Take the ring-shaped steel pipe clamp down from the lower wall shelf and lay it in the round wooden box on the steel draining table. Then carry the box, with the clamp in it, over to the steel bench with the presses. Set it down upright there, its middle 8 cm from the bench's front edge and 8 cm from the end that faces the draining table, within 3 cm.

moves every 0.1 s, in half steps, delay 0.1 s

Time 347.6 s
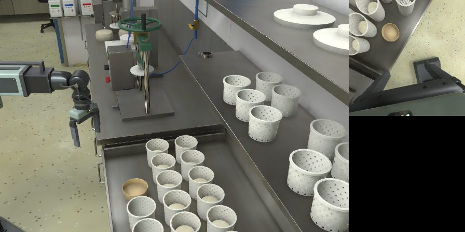C531 R409706546500600500448500415110e384639547

hold
R500494500
R500480500e500480500
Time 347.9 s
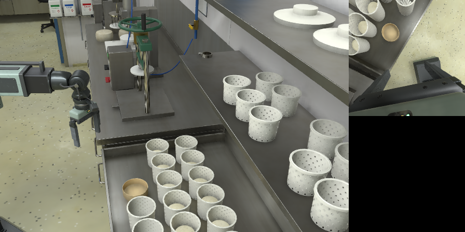C531 R409706546500600500448500415110e384639547

R500464500e500466500
R500456500e500458500
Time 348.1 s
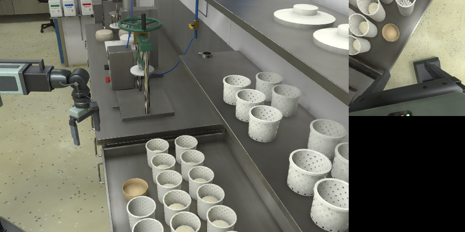C531 R409703546500600500448500415110e384637547

R500458500e500458500
R500470500e500470500
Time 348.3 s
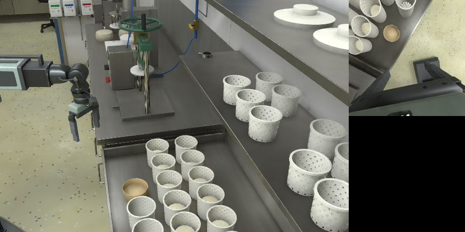C531 R409698546500600500448500415110e384633547

hold
R500498500
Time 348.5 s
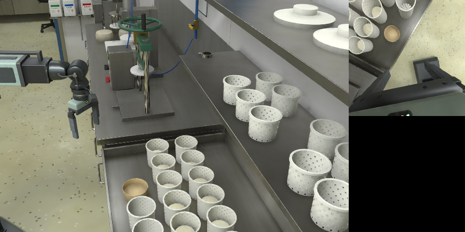C531 R409696546500600500448500415110e384629547

hold
hold
R509500516501492496475
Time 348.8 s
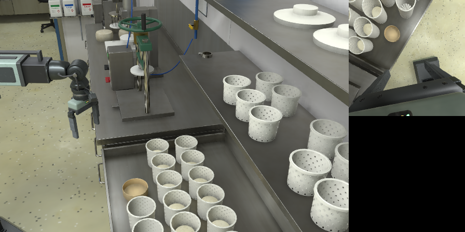C531 R409696546500600500448500415110e384629547

R523500532501484489500
R541498543500482481500
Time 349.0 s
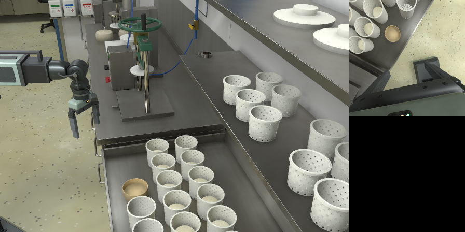C531 R410696547502600500450501413110e384629548

R558494548500480475500
R566490548499478471500
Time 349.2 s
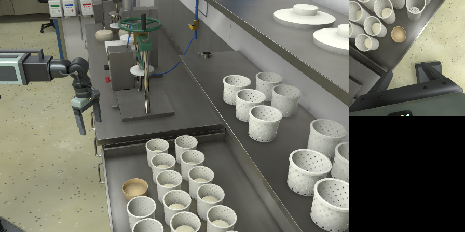C531 R414695552508600500456504410085e384629551

R568484547500478466500
R567480545500480466500
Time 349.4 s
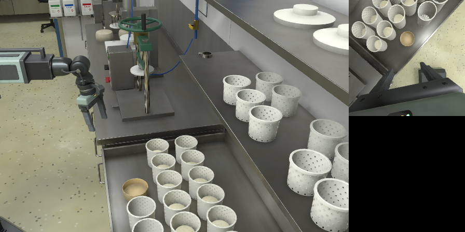C531 R422695557519598501465508407085e384629556

R569474545500482466500
R572470546501484464500
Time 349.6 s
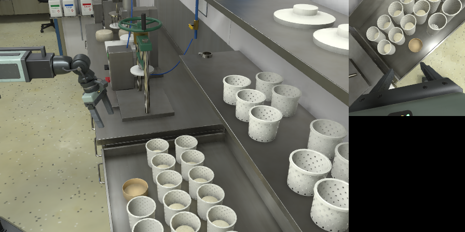C531 R429692563531595503473511404085e384629559

R572464548501484464500
R573458550499484465500
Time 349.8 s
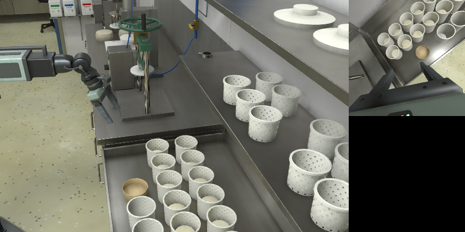C531 R437689567542590505481514403085e384629562

R575454549499484465500
R578450550499484465500
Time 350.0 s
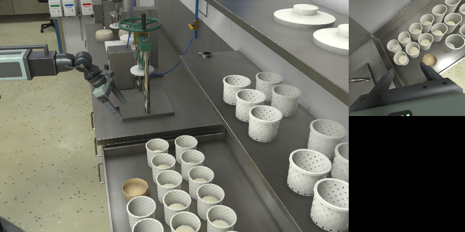C531 R445685573553584507489515402085e385629565

R578446552498484463500
R577440555500486462500
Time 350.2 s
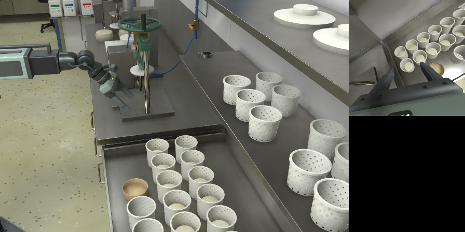C531 R454680578563577510497515401085e387629568

R572436554500488462500
R572432554500488462500
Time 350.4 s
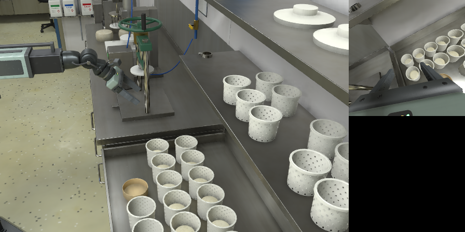C531 R462674585572568513504515401085e389629571

R573430556498488463500
R571426557498488463500
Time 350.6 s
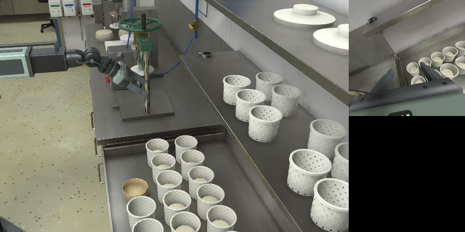C531 R470667591580557517511513401085e392629575

R572422559500488460500
R570420559500490462500
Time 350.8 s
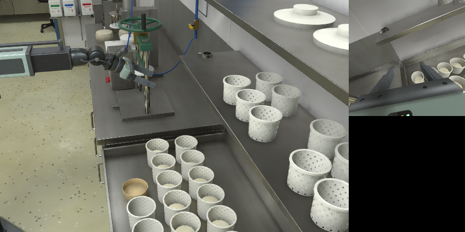C531 R478660597586546520517510402085e396629578

R570422559500492462500
R569424557499494465500
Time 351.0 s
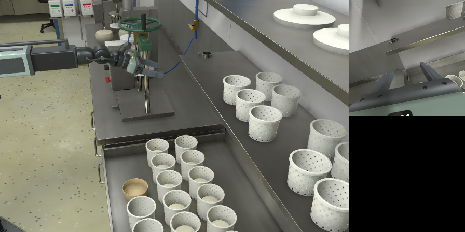C531 R486652603591534523522507403085e400629582

R573428556500494468500
R583442553502494474500
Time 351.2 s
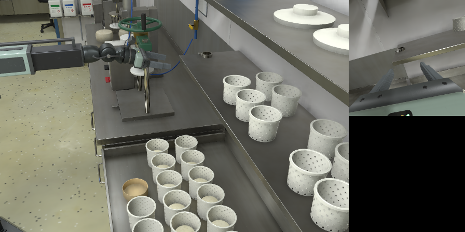C531 R494644610594523525525503403085e406629587

R589458547500496481500
R585476535501498489500
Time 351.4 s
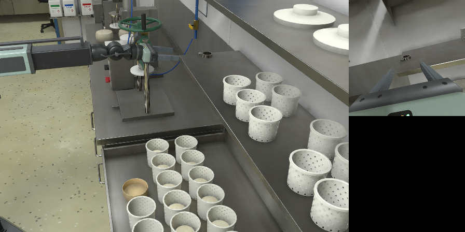C531 R503638616595513527527501404085e415629591

R575490524
R556496515
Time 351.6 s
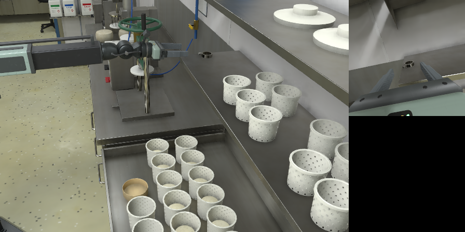C531 R512635620596510528528500404085e424629595

R540498512
R521498506
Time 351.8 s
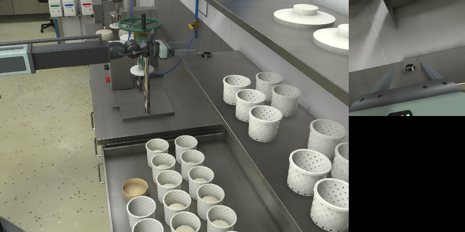C531 R519635622596509528528500404085e431629597

hold
hold
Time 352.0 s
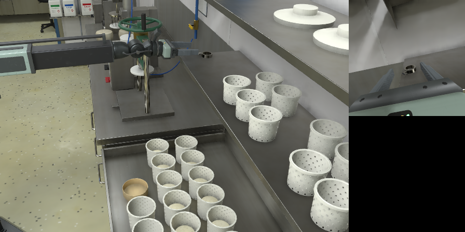C531 R522635623596509528528500404085e433629598

hold
R525510505497500505500
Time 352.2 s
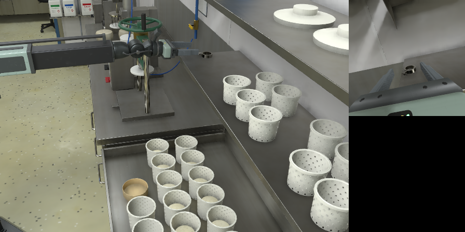C531 R522635622596509528528500404085e433629597

R552522510497500509500
R561526514497500511500
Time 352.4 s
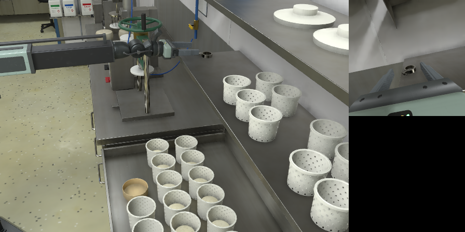C531 R523635623595510528528500404085e435629598

R555524514497500509500
R542518512498502507500
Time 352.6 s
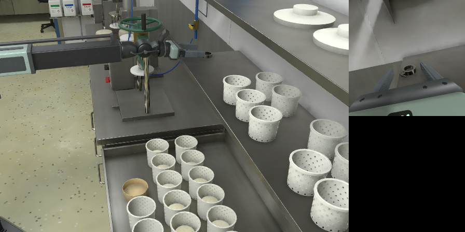C531 R531638624595514528528500404085e443629600

R528512508499502504500
R514506504499500503500
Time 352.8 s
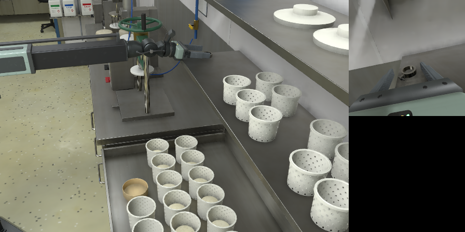C531 R536640626595517527528500404085e448629601

hold
hold
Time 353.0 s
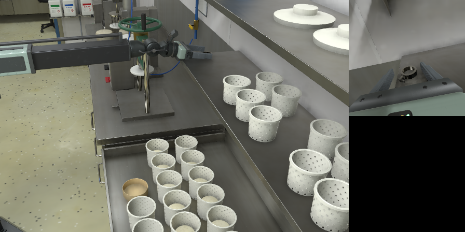C531 R538641626594519527528500404085e450629602

hold
R500500500500500500460
R500500500500500500460
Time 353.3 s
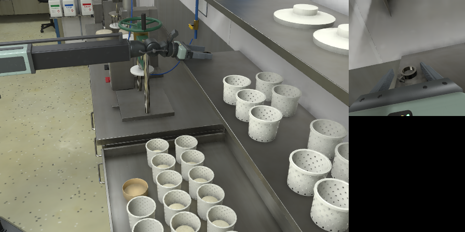C531 R537641626594519527528500404085e450629602

R500500500500500500460
hold
R500498500500500500470
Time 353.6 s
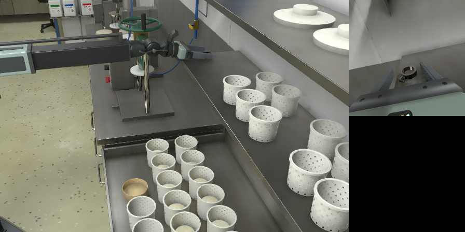C531 R538641626594519527528500404071e450629602

hold
hold
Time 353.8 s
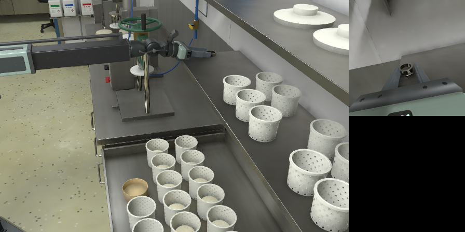C531 R538641626594519527528500404045e450629602

hold
hold
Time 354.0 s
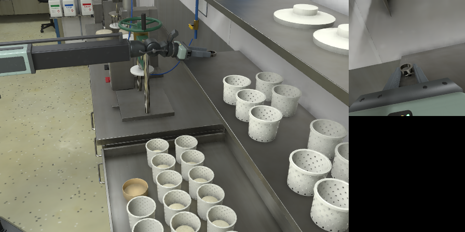C531 R538641626594519527528500404041e450629602

hold
hold
R500500500500500500531
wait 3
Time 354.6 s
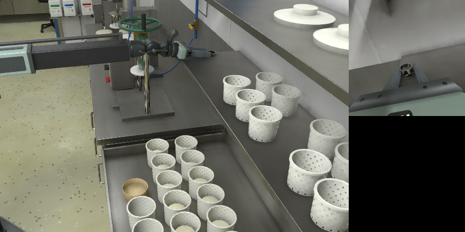C531 R538641626594519527528500404041e450629602

hold
hold
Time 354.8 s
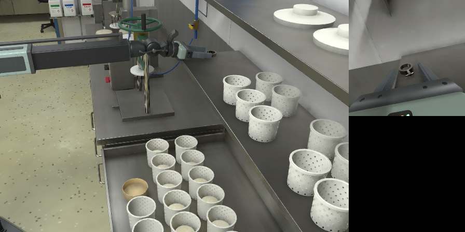C531 R538641626594519527528500404072e450629602

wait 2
R513498506
R523498512
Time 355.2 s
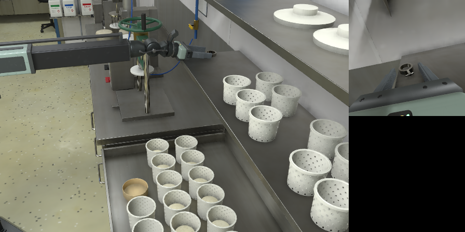C531 R538641626594519527528500404072e450629602

R517500507
R505498503
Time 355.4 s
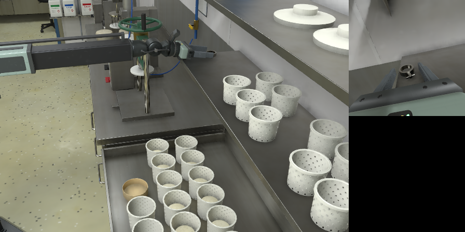C531 R540641628594518527528500404072e453629603

hold
hold
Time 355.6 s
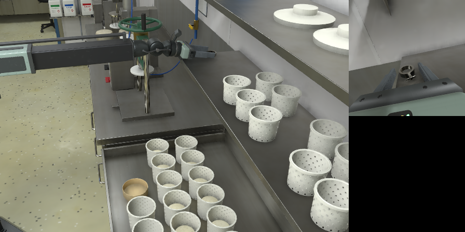C531 R541641628594518527528500404072e453629603

R500500500500500500471
hold
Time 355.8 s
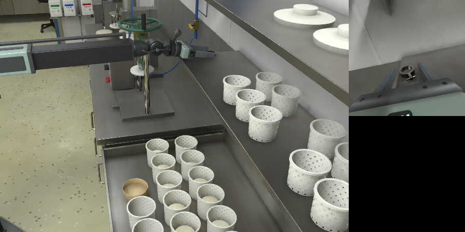C531 R541641628594518527528500404072e453629603

hold
hold
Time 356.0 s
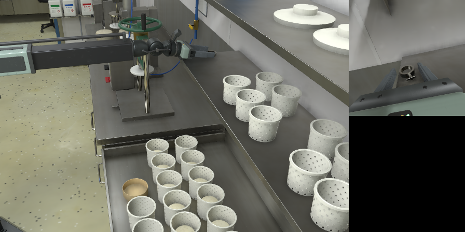C531 R541641628595518527528500404054e453629603

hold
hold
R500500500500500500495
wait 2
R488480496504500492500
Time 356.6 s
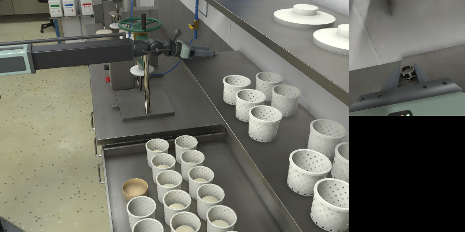C531 R541641628594518527528500404047e453629603

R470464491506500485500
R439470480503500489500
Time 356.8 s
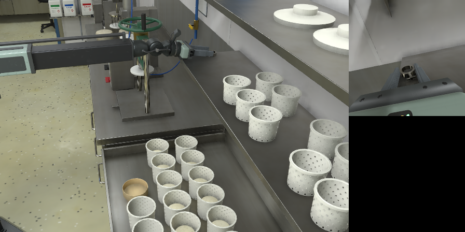C531 R540639628595516527528500404047e452629603

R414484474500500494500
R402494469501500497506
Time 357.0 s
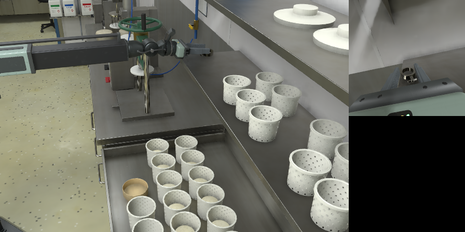C531 R534636626596511527528500404048e445629601

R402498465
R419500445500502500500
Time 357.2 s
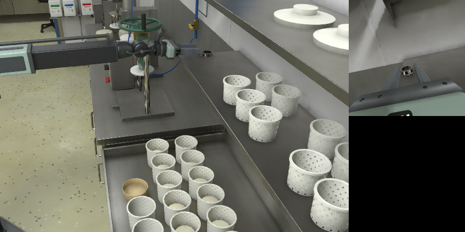C531 R523635622596510528528500404047e434629598

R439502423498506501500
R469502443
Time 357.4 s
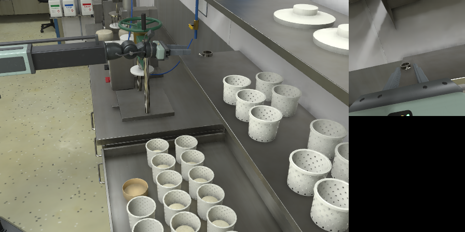C531 R513635617596510527527500404042e424629593

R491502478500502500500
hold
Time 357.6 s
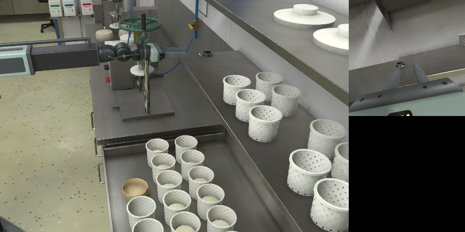C531 R509635610596510525525500403044e420629588

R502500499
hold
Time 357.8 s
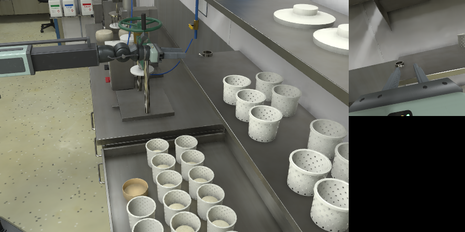C531 R509636609596510525525500403044e420629587

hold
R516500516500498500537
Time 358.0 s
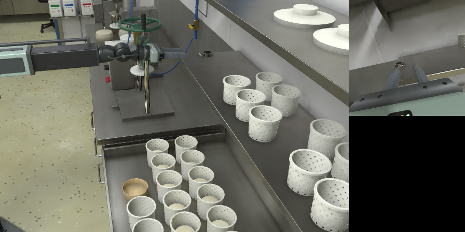C531 R509635609596510525525500403044e420629587

R533500531
R538500538500498500500
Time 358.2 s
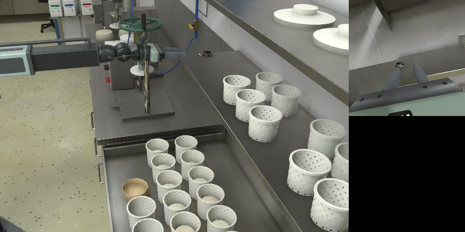C531 R510635611596510525525500403044e421629588

R535500541500496500500
R533502542
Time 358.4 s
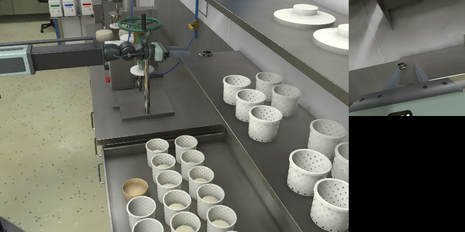C531 R515636615596510526526500403044e426629591

R536506539499498503500
R540510531499498504500
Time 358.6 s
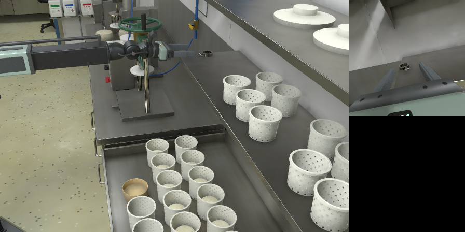C531 R518636619596511527527500404081e430629595

R544512524499498504500
R546514519497500505500
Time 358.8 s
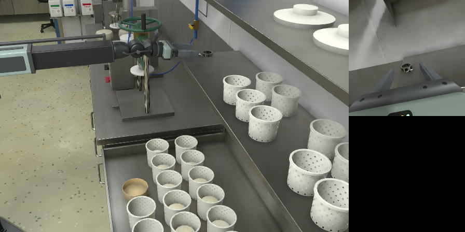C531 R523637623595512528528500404081e435629598

R545516517498500507500
R547514514498500507500
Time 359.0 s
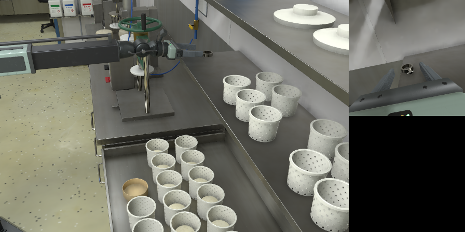C531 R528638625595514528528500404081e440629600

R546510512499500504500
R537508511499500504500
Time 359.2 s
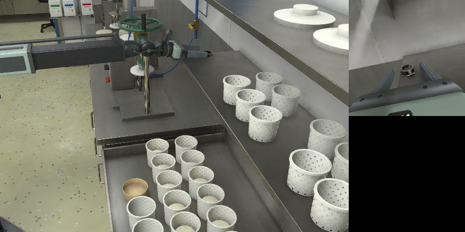C531 R533640627595517528528500404081e446629602

R524506509
R511500503
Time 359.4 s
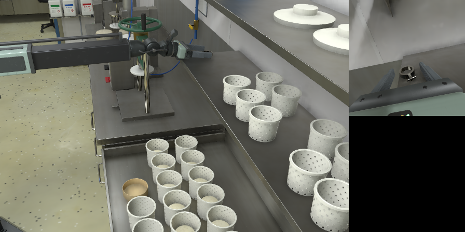C531 R538641628594518528528500404081e450629603

hold
hold
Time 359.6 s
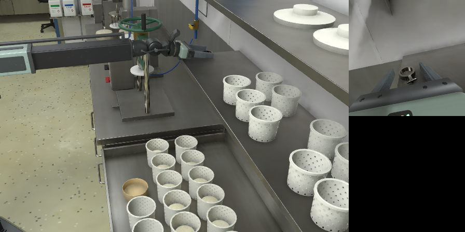C531 R539641628594519528528500404081e452629604

R498500501
R498500501500500500460
hold
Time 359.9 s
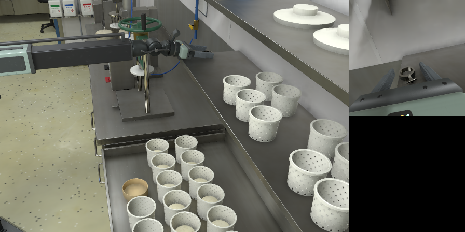C531 R539641628594519528528500404081e452629604

hold
hold
hold
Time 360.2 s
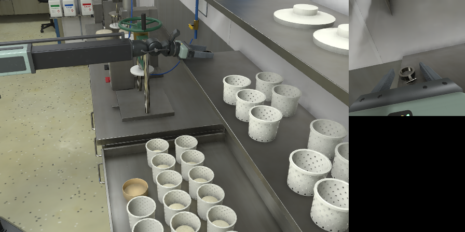C531 R539641628594519528528500404069e452629604

hold
hold
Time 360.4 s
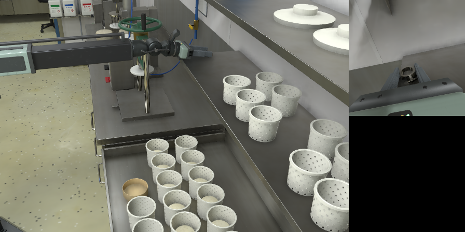C531 R539641628594519528528500404048e452629604

hold
R489480497501500491490
R472464492504500486500
R439470482504500488500
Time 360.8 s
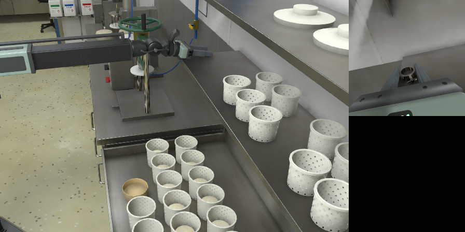C531 R538640628595516528528500404048e451629603

R415484473
R406494463
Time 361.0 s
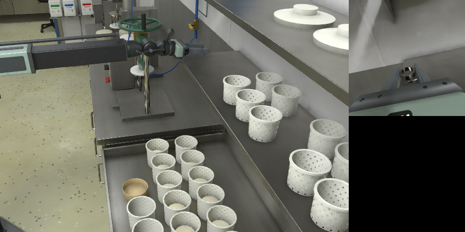C531 R532636626595511528528500404048e444629601

R409498454500502500500
R428500435500504500500
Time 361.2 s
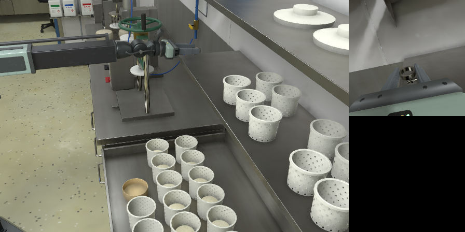C531 R522636623595510528528500404048e433629598

R447502414500508500500
R462508403499510503500
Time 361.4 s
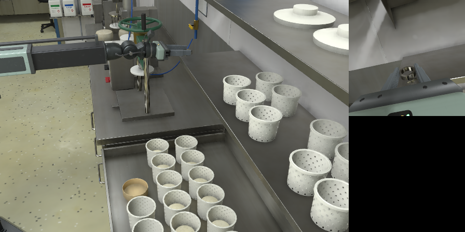C531 R513636616596510526527500404048e424629592

R469516399498510507500
R470524401497510511500
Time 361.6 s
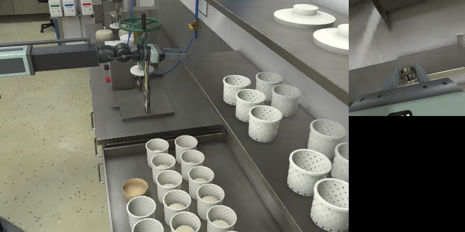C531 R508636605597511523523500403048e419629585

R470532401498512513500
R466538404497512516500
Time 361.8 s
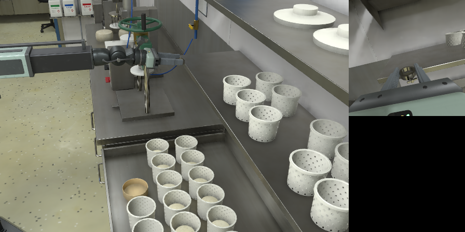C531 R505639594597515519520500402048e415629577

R465542406495512518500
R462544409498510520500
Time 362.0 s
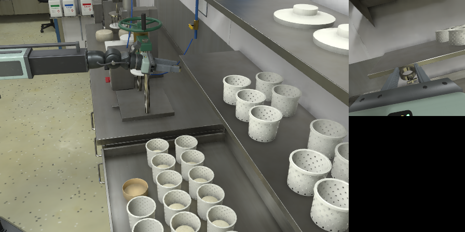C531 R501643584597521515515500401048e411629570

R456548411499510521500
R451548415497510522500
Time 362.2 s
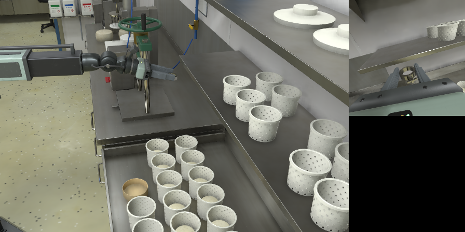C531 R497647573595528511512500401048e408629564

R447550416497512524500
R443550422497510524500
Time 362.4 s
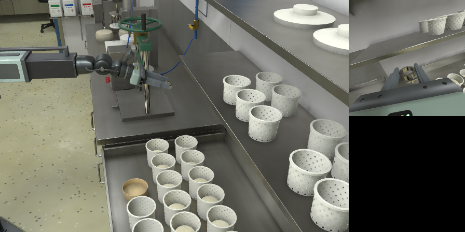C531 R491653564593536507508500400048e404629558

R437550424499510523500
R431548430499510523500
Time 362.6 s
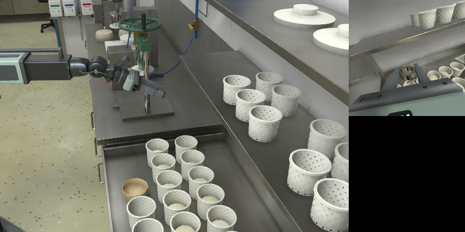C531 R485658555590544504504500400048e400629552

R426548436499510523500
R431542449499508521500
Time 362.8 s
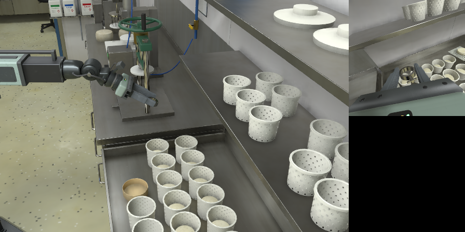C531 R477663547586551501500500400048e395629547

R437534462500506519500
R450524476500504513500
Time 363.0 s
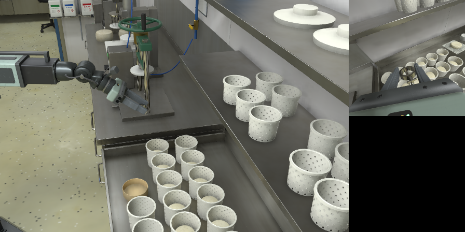C531 R469668541581558498497500400048e390629544

R466516486501502508500
R481508494
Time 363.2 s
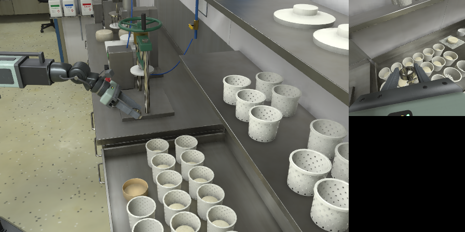C531 R464670538578562497496500400048e386629542

hold
hold
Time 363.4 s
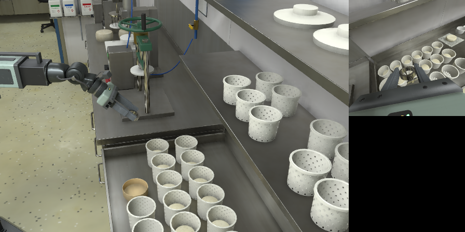C531 R461671537577564497496500400048e384629541

R501500502500500500500
hold
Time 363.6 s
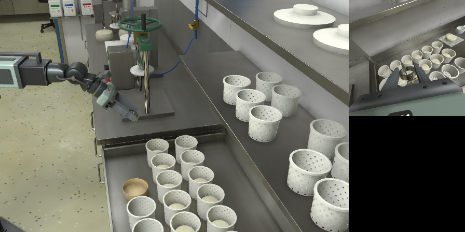C531 R461671537577564497496500400048e384629541

R500500500
hold
R500506500e501506502
R500514500e501516502
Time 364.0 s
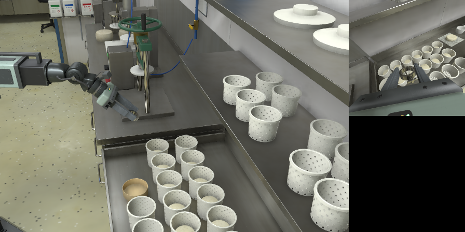C531 R461671537577564497496500400048e385629541

R500522500e501522502
R500528500e501528502
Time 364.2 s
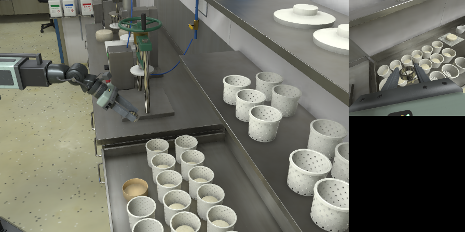C531 R461673537577564497495500400048e385630541

R500536500e501536502
R500542500e501540502
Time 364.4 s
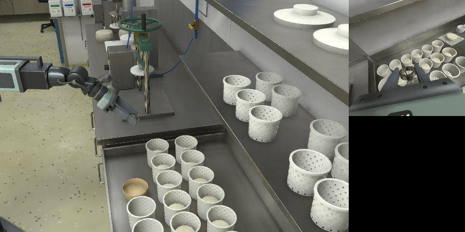C531 R461676537577564496495500400048e385633541

R500548500e503544501
R500554500e506542500
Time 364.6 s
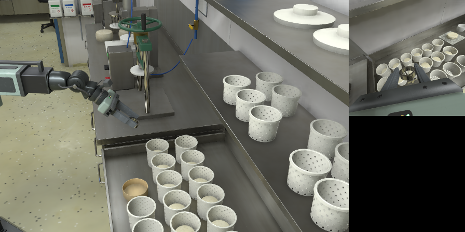C531 R461681537577564497495500400048e385638541

R500554500e506542500
R500550500e503542501
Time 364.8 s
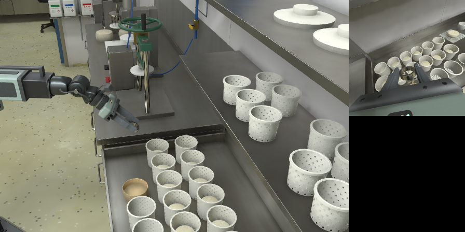C531 R461686537576565497495500400048e385643541

R498550501e501544502
R498548501e501542502
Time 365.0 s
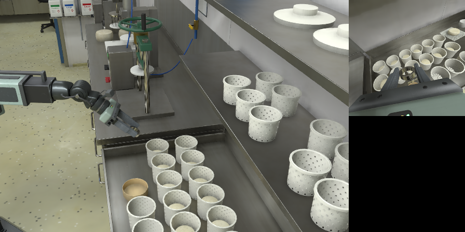C531 R461692537576565497495500400048e385648541

R500550500e503544501
R500550500e503542501
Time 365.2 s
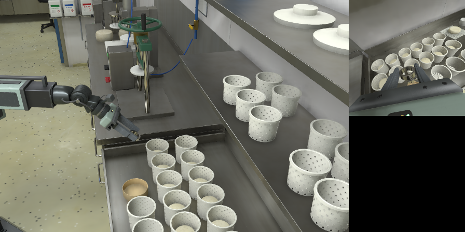C531 R461697538576565497495500400048e385653542

R499550498e502542499
R499548498e500542500
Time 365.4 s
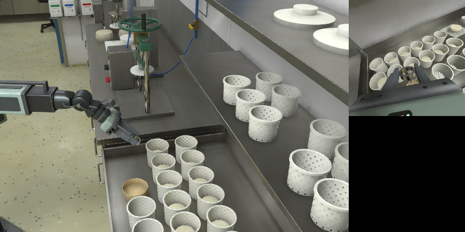C531 R461702537576565497495500400048e386658542

R500550500e501544502
R498550501e501542502
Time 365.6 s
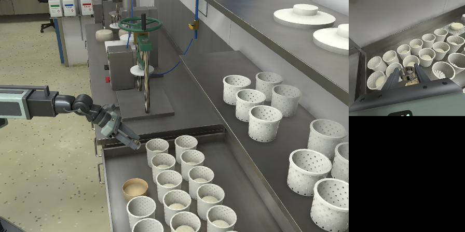C531 R461707537576565497495500400048e386663541

R498546501e499542503
R500546500e501542502
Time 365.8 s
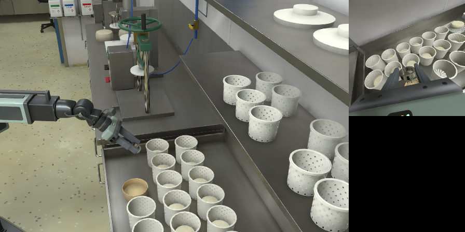C531 R461712537576565497495500400048e385668541

R500548500e503544501
R500550500e503544501
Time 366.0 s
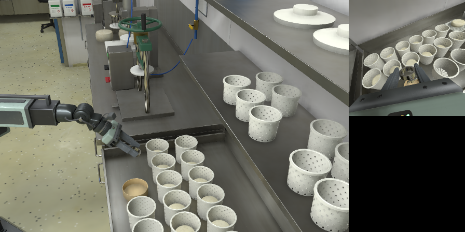C531 R461717537576565497495500400048e385673541

R500548500e503542501
R500548500e503542501
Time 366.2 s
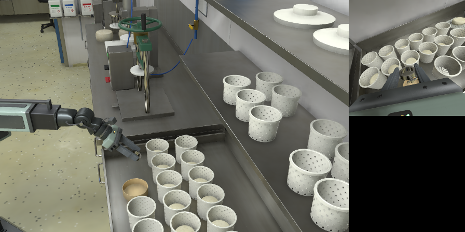C531 R461722537576565497495500400048e385678541

R500548500e501542502
R500550500e503542501
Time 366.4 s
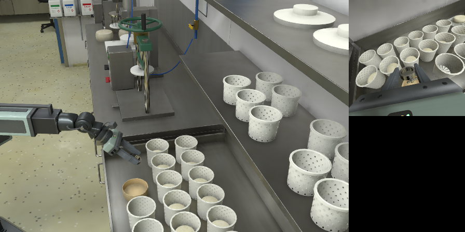C531 R461727537576565497495500400048e385683541

R500548500e501542502
R498548501e501542502
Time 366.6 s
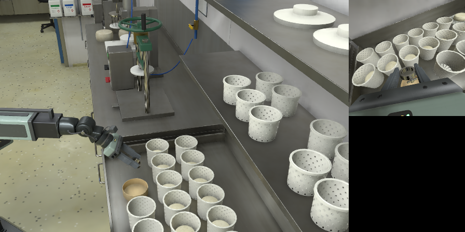C531 R461732537576565497495500400048e386688541

R498548501e501542502
R500550500e503544501
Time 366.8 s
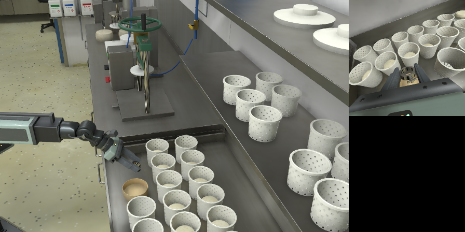C531 R461737537576565497495500400048e385693541

R500548500e503542501
R500548500e502542499
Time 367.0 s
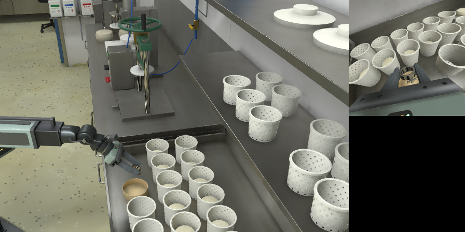C531 R461742537576565497495500400048e385698542

R500550500e503544501
R500546500e500542500
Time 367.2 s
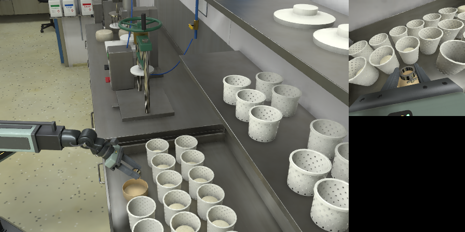C531 R461747538576565497496500400048e385703542

R500540500e496542501
R499532498e494538502
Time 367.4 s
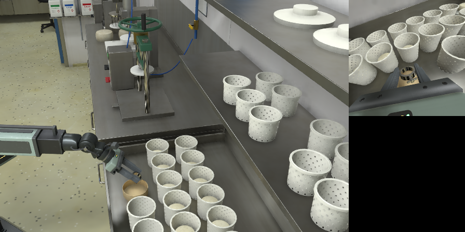C531 R461752538576565497495500400048e385708542

R499522498e496526501
R500514500e501514502
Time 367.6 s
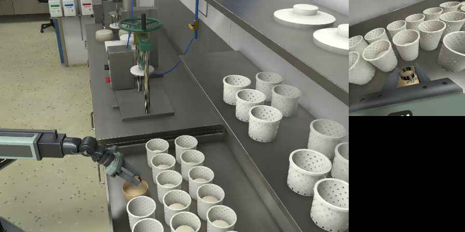C531 R461755537577564497495500400048e385713541

hold
hold
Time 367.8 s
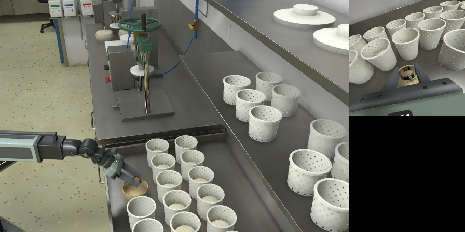C531 R461757537577564497495500400048e385714541

hold
hold
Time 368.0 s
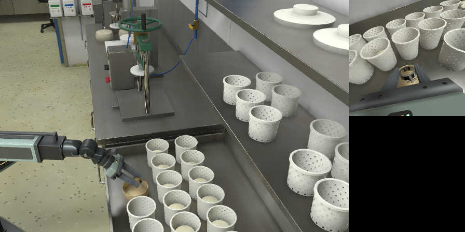C531 R461757537577564496495500400048e385715541

R499516503501500510500
R497534505500500519500
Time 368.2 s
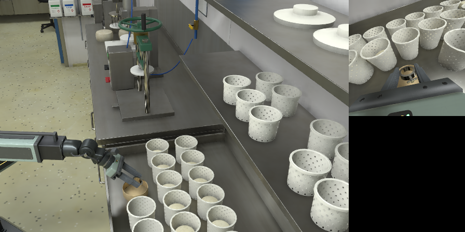C531 R461758537576565497495500400048e385714541

R499540504499500523500
R498538501502500525500
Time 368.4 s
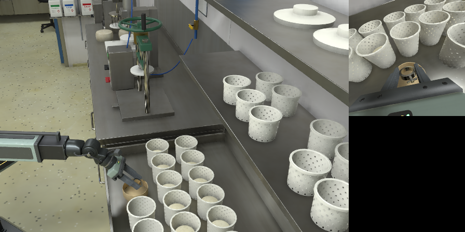C531 R461762538571570497495500400048e388714542

R494534500501500523500
R489528499501500521500
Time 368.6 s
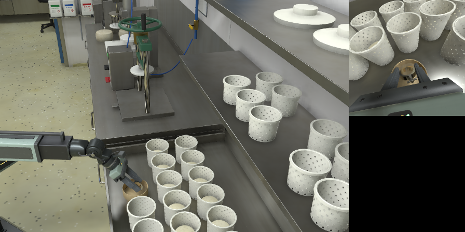C531 R461766538564577497495500400048e392714542

R490522501501500516500
R492516501500500513500
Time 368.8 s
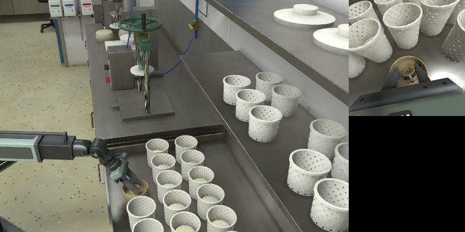C531 R460769538559581497495500400048e395714542

R494512500501500508500
R498506501501500504490
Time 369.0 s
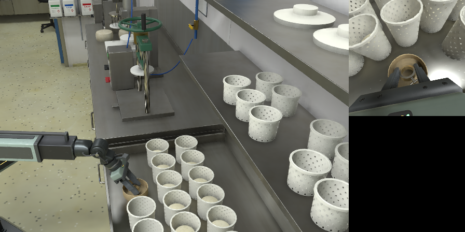C531 R459770538556583497495500400046e396714542

R498504501501500502490
R500502500499500503490
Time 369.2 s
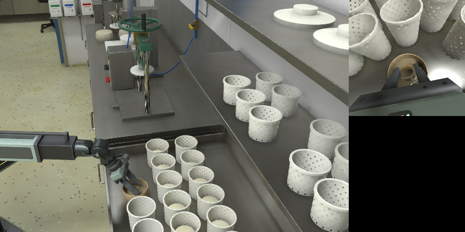C531 R459770538556583498495500400046e397714541

R500502500
hold
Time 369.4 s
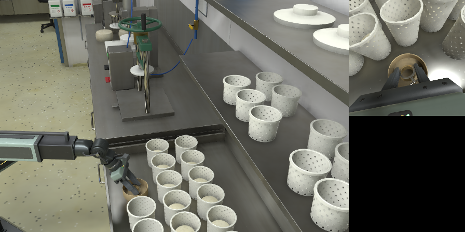C531 R459770538555583497495500400046e397714542

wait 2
R500504500500500500510
R500504500500500500507
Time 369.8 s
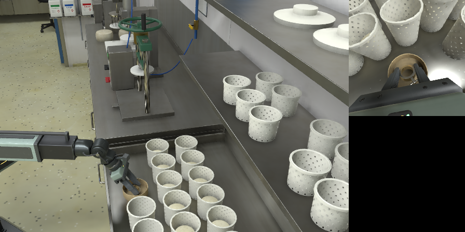C531 R459770538555583497495500400046e397714542

hold
R502502499
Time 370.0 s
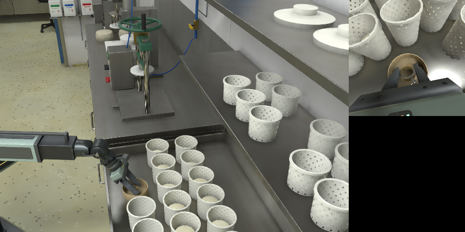C531 R459770538556583497495500400051e396715542

hold
hold
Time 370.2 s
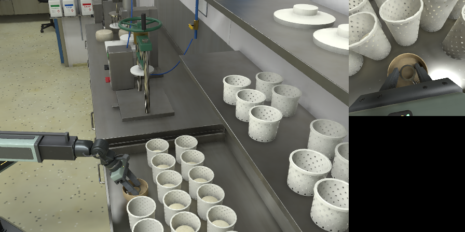C531 R459771538555583497495500400053e397715542

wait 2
R500494500e502494499
R500480500e502480499
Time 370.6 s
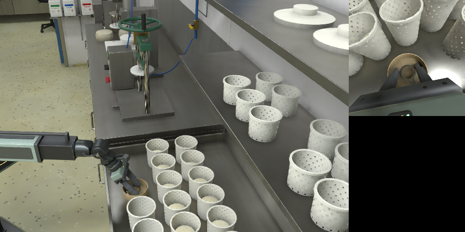C531 R459771538555583497495500400053e397715542

R500466500e500466500
R500458500e498460501
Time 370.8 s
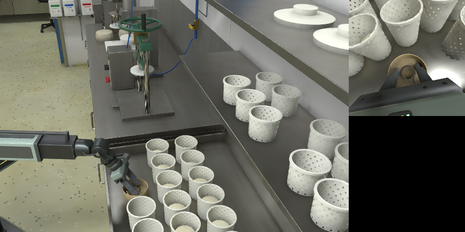C531 R459769538555583497495500400053e397713542

R500458500e500458500
R498468501e500468500
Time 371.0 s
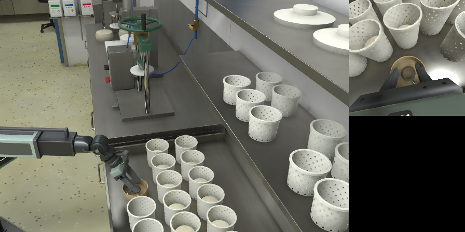C531 R459764538555583497495500400053e397708542

R500486500e500486500
R500498500e502498499
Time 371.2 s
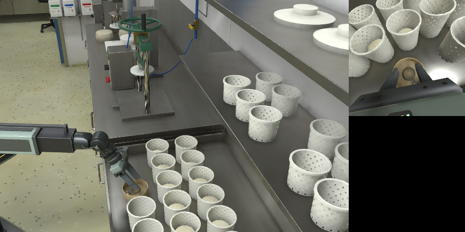C531 R459760538555583497495500400053e397704542

hold
hold
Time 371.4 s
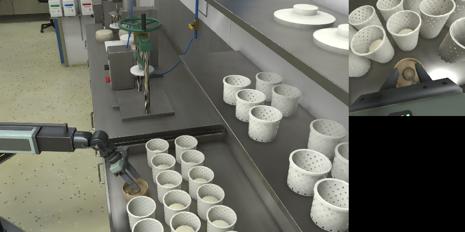C531 R459760538555583497495500400053e397704542

hold
R495500485500504500467
R489500468501506502500
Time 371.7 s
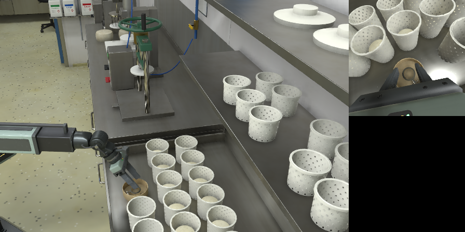C531 R459760538555583497495500400053e397704542

R486502456501506502500
R484504452501508504500
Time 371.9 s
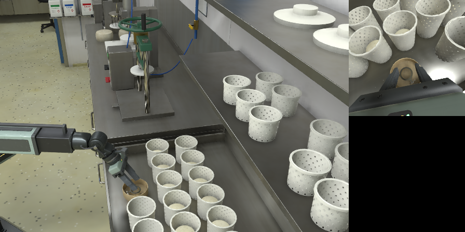C531 R458760535555584496493500400051e396704539

R486512456502508512500
R488522464502506520500
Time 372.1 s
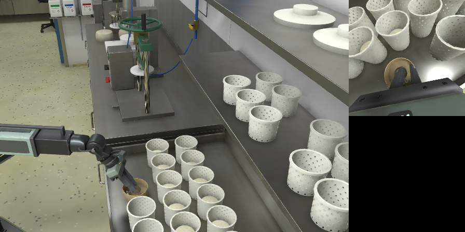C531 R456761529554584495490501400020e395704536

R493530479503504528500
R498532494502502533500
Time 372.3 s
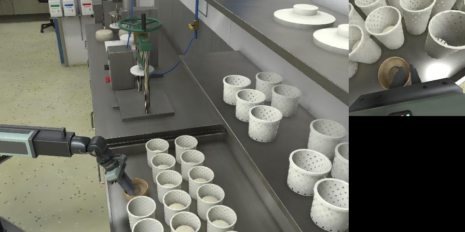C531 R454763525547588495488501401020e398704532

R500530500503500535500
R500524500503500535500
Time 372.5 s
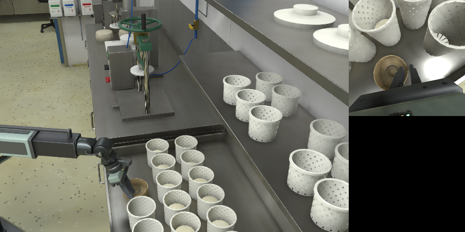C531 R454766525536593496487500401020e405704531

R500518500504500537500
R501512502505500536500
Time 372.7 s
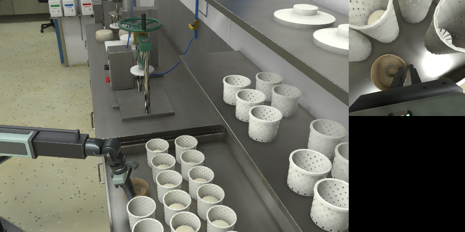C531 R454769524523597497487500401020e414704530

R500506500503500528500
R500502500502500520500
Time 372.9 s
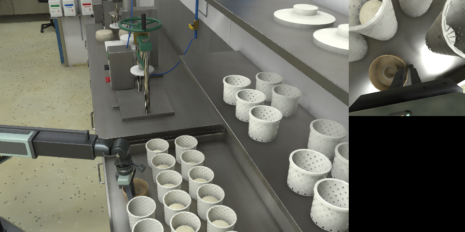C531 R454771525510600499487500401020e423704529

R500500500502500512500
R500500500
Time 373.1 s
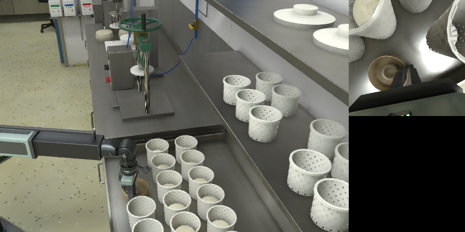C531 R454771525502600500487500401020e428704528

hold
hold
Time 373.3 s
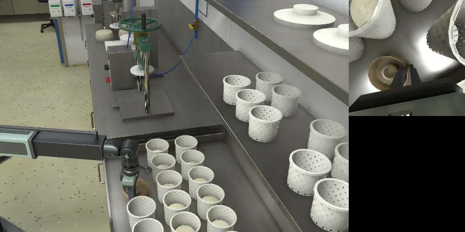C531 R454771525500600500487500401020e430704528

R500500500500500500493
hold
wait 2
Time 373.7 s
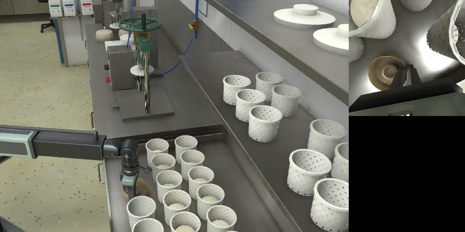C531 R454771525500600500487500401020e430704528

hold
R500500500499500498495
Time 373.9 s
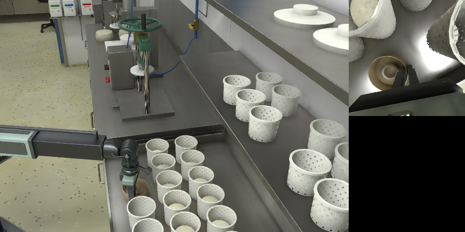C531 R454771525500600500487500401013e430704528

hold
R500500500500500500497
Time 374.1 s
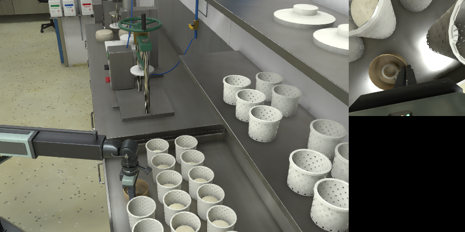C531 R454771525500600500487500401006e429704528

hold
hold
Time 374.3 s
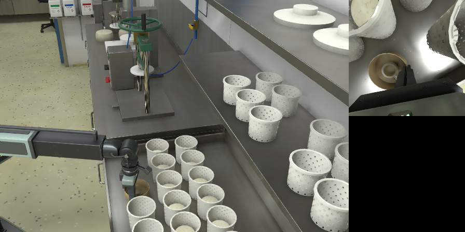C531 R454771525500600500487500401004e429704528

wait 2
R500496500500500500504
R500484500e502484499
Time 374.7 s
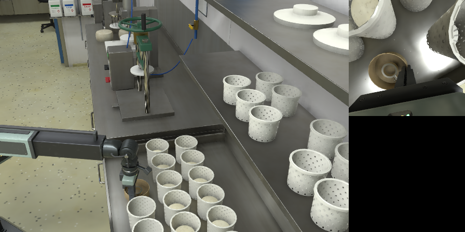C531 R454771525500600500487500401004e429704528

R500468500e502470499
R500454500e502460499
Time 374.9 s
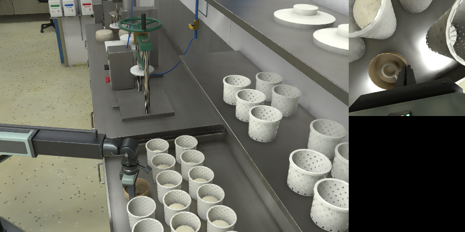C531 R454769525500600500487500401004e429703528

R500444500e502456499
R500442500e502456499
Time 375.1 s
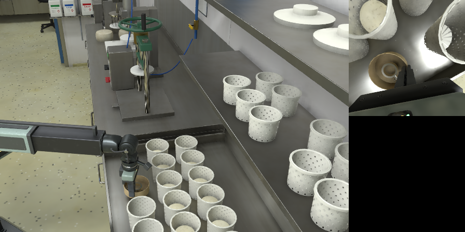C531 R454764525500600500487500401004e429698528

R500444500e502456499
R500444500e500458500
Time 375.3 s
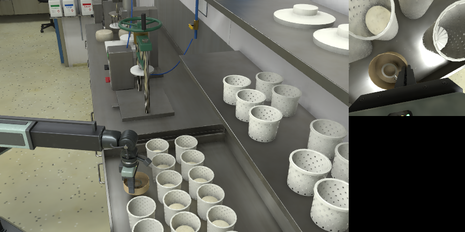C531 R454759525500600500487500401004e429693528

R500442500e500458500
R500444500e500458500
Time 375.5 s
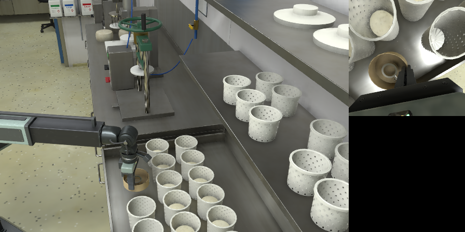C531 R454754525500600500487500401004e429688528

R500452500e500458500
R498468501e500468500
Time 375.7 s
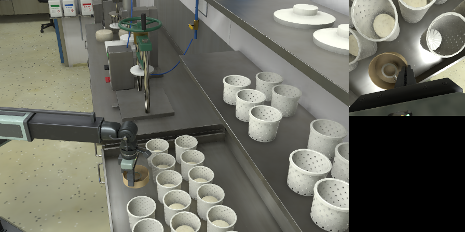C531 R454749525500600500487500401004e429683528

hold
R500500500
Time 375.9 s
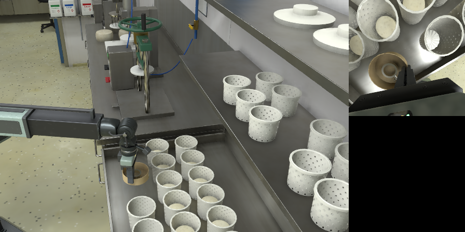C531 R454746525500600500487500401004e429679528

hold
hold
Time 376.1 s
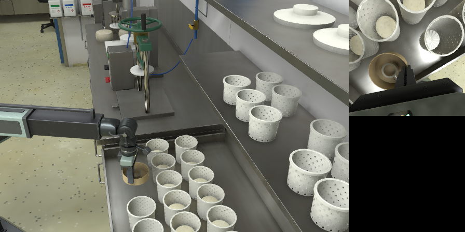C531 R454746525500600500487500401004e429679528

R490498522500498500500
R482498548500494500500
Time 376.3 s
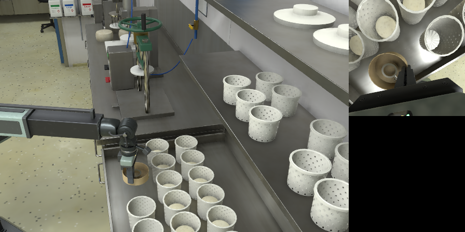C531 R454746525500600500487500401004e429679528

R472498570500490500500
R465500585503488501500
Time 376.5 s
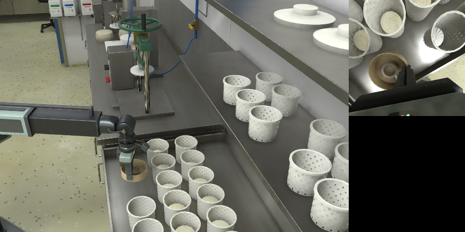C531 R452746532500600499490499400004e427679533

R463500592503486501500
R463500594500486500500
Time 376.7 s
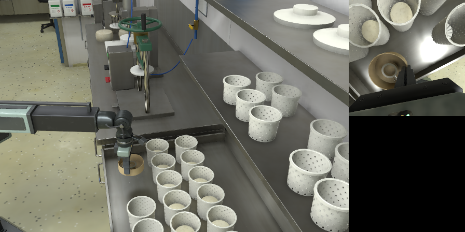C531 R447746542500600500495500400004e423679541

R463500594500484500500
R463500594503484501500
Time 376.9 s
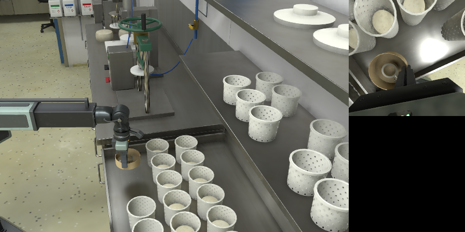C531 R444746552500600499501499400004e419679550

R465500593503484501500
R465500592502486499500
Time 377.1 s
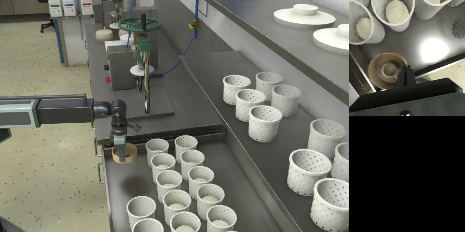C531 R440746563500600500507500400004e415679559

R465500592502486499500
R465500592501484502500
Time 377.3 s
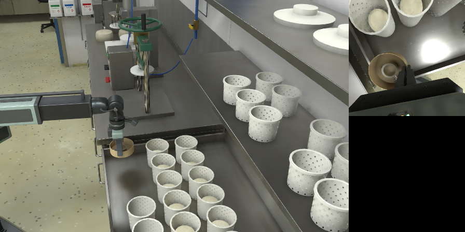C531 R436746573500600500513500401004e411679568

R465500593501482502500
R465500593502484499500
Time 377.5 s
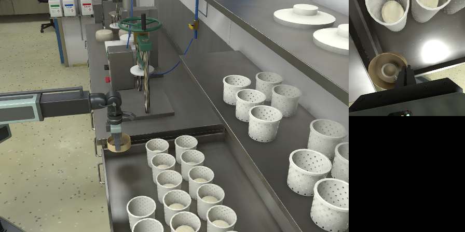C531 R432746584500600499519499402004e408679577

R465500593502484499500
R465500593503484501500
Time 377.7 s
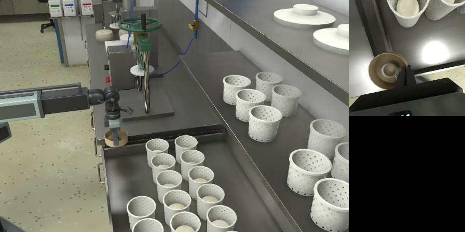C531 R428746594500600500526499403004e404679586

R465500593503484501500
R466500589500484500500
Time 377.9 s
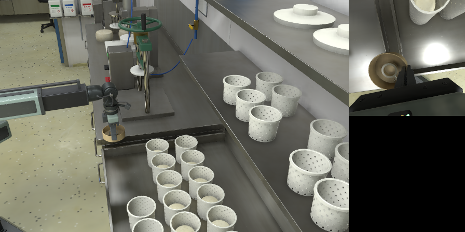C531 R424746605500600500532500405004e401679595

R470500581500484500500
R476500567503488501500
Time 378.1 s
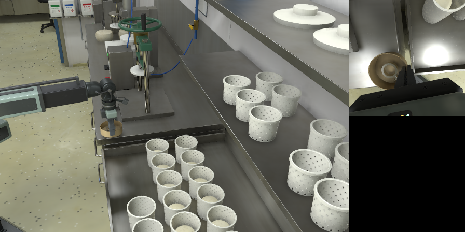C531 R420746615500600499538499407004e398679604

R483500550503492501500
R487500536502494499500
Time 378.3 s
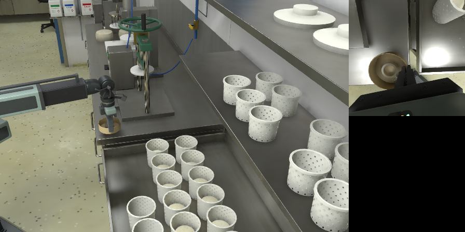C531 R418746621500600500541500409004e396679610

R492500520
hold
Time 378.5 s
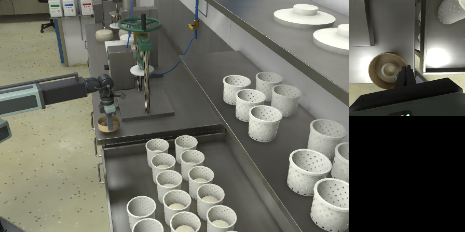C531 R417746625500600500543500410004e394679614

R501500497501500502500
hold
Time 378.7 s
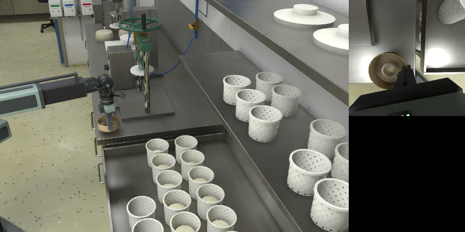C531 R417746625500600500543500410004e394679614

R500500500
hold
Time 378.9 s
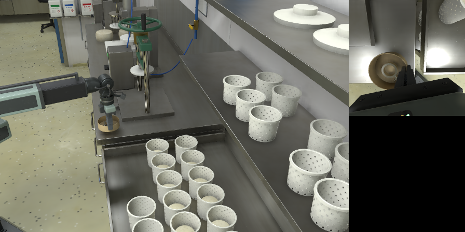C531 R417746625500600500543500410004e394679614

R500510500e498510501
R500522500e498524501
R500528500e498530501
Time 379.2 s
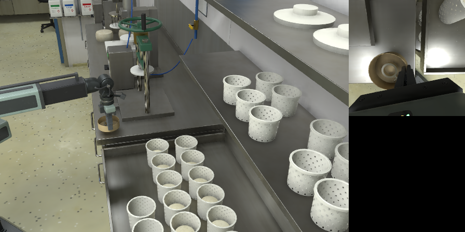C531 R417747625500600500543500410004e394680614

R500522500e498524501
R500510500e500512500
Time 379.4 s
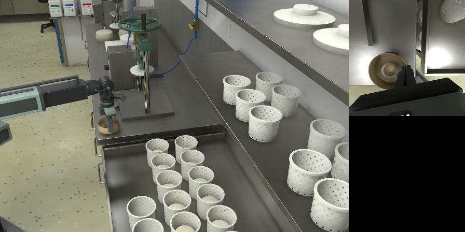C531 R417750625500600500543500410004e394683614

hold
hold
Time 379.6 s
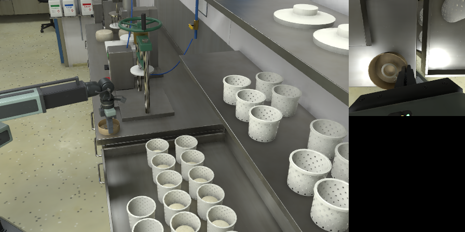C531 R417751625500600500543500410004e394684614

R500500500500500500519
hold
hold
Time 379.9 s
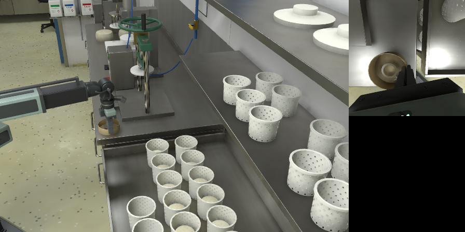C531 R417751625500600500544500410003e394684614

hold
hold
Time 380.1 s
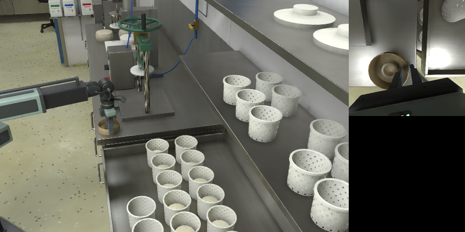C531 R417751625500600500544500410023e394684614

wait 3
R500498500
R500488500e498488501
R500470500e498472501
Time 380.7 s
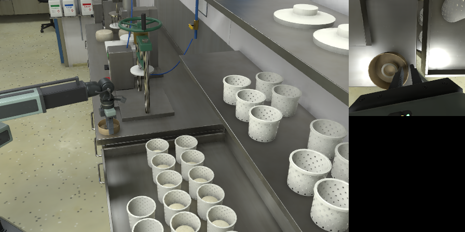C531 R417751625500600500543500410023e394684614

R500454500e498460501
R500448500e498456501
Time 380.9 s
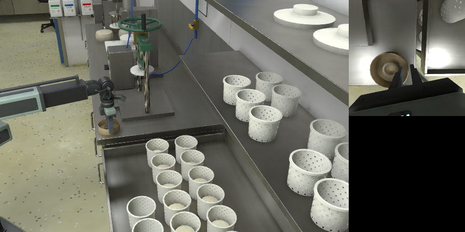C531 R417748625500600500543500410023e394681614

R500452500e498458501
R500458500e498460501
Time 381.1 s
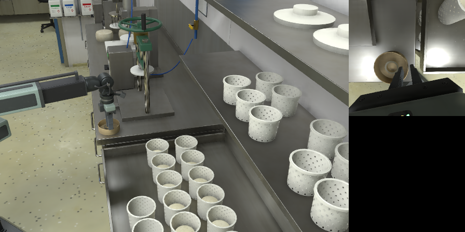C531 R417743625500600500543500410023e394676614

R500476500e498476501
hold
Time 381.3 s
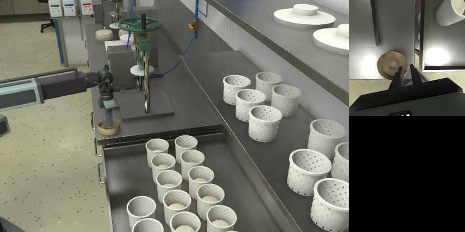C531 R417738625500600500543500410023e394671614

hold
hold
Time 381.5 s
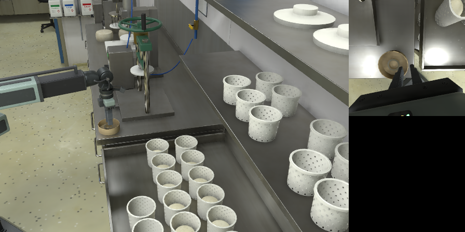C531 R417737625500600500543500410023e394670614

hold
R467500481500500500540
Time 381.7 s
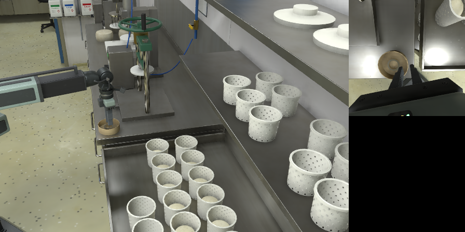C531 R417738625500600500543500410023e394671614

R431500464500500500540
R419498457500500500540
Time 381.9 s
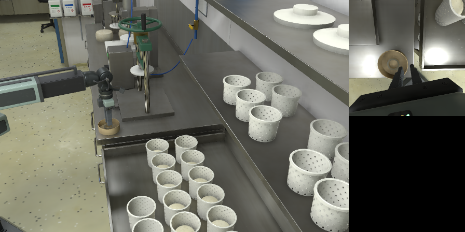C531 R414738624500600500544500410023e392671613

R422500460500500500540
R432500465500500500540
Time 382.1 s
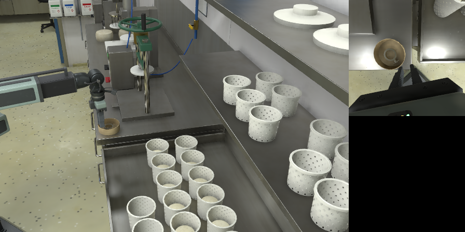C531 R405738619500600500544500410027e382671608

R442500471498500501540
R457500478499500503540
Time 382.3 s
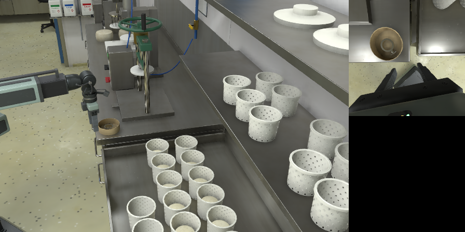C531 R397738615501600501544500410067e374671604

R472500484501500502514
R485500492
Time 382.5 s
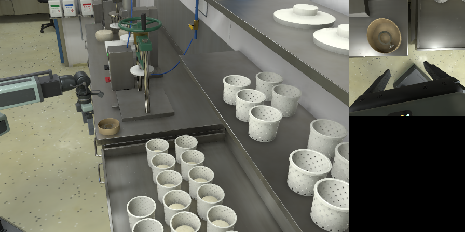C531 R392738612500600500544500410107e369671601

hold
hold
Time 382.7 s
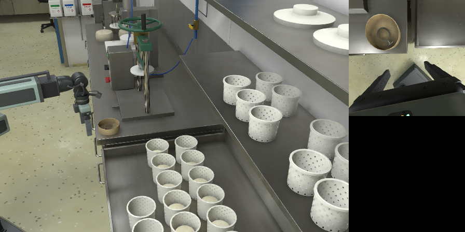C531 R390738611500600500544500410110e367671600

hold
hold
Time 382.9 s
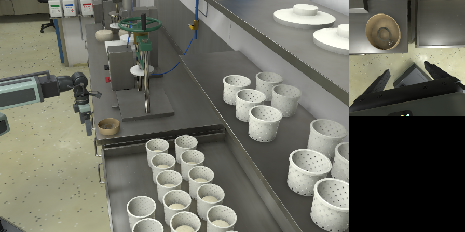C531 R390738611500600500544500410110e367671600

hold
hold
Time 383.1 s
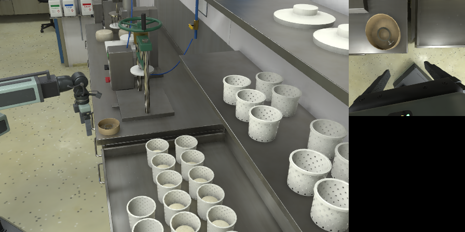C531 R390738611500600500544500410110e368671600

hold
hold
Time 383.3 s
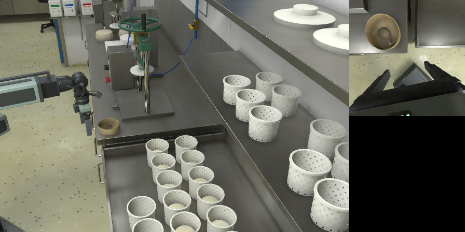C531 R390738611500600500544500410110e368671600

hold
hold
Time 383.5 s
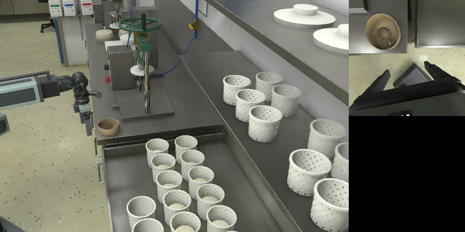C531 R390738611500600500544500410110e368671600

done
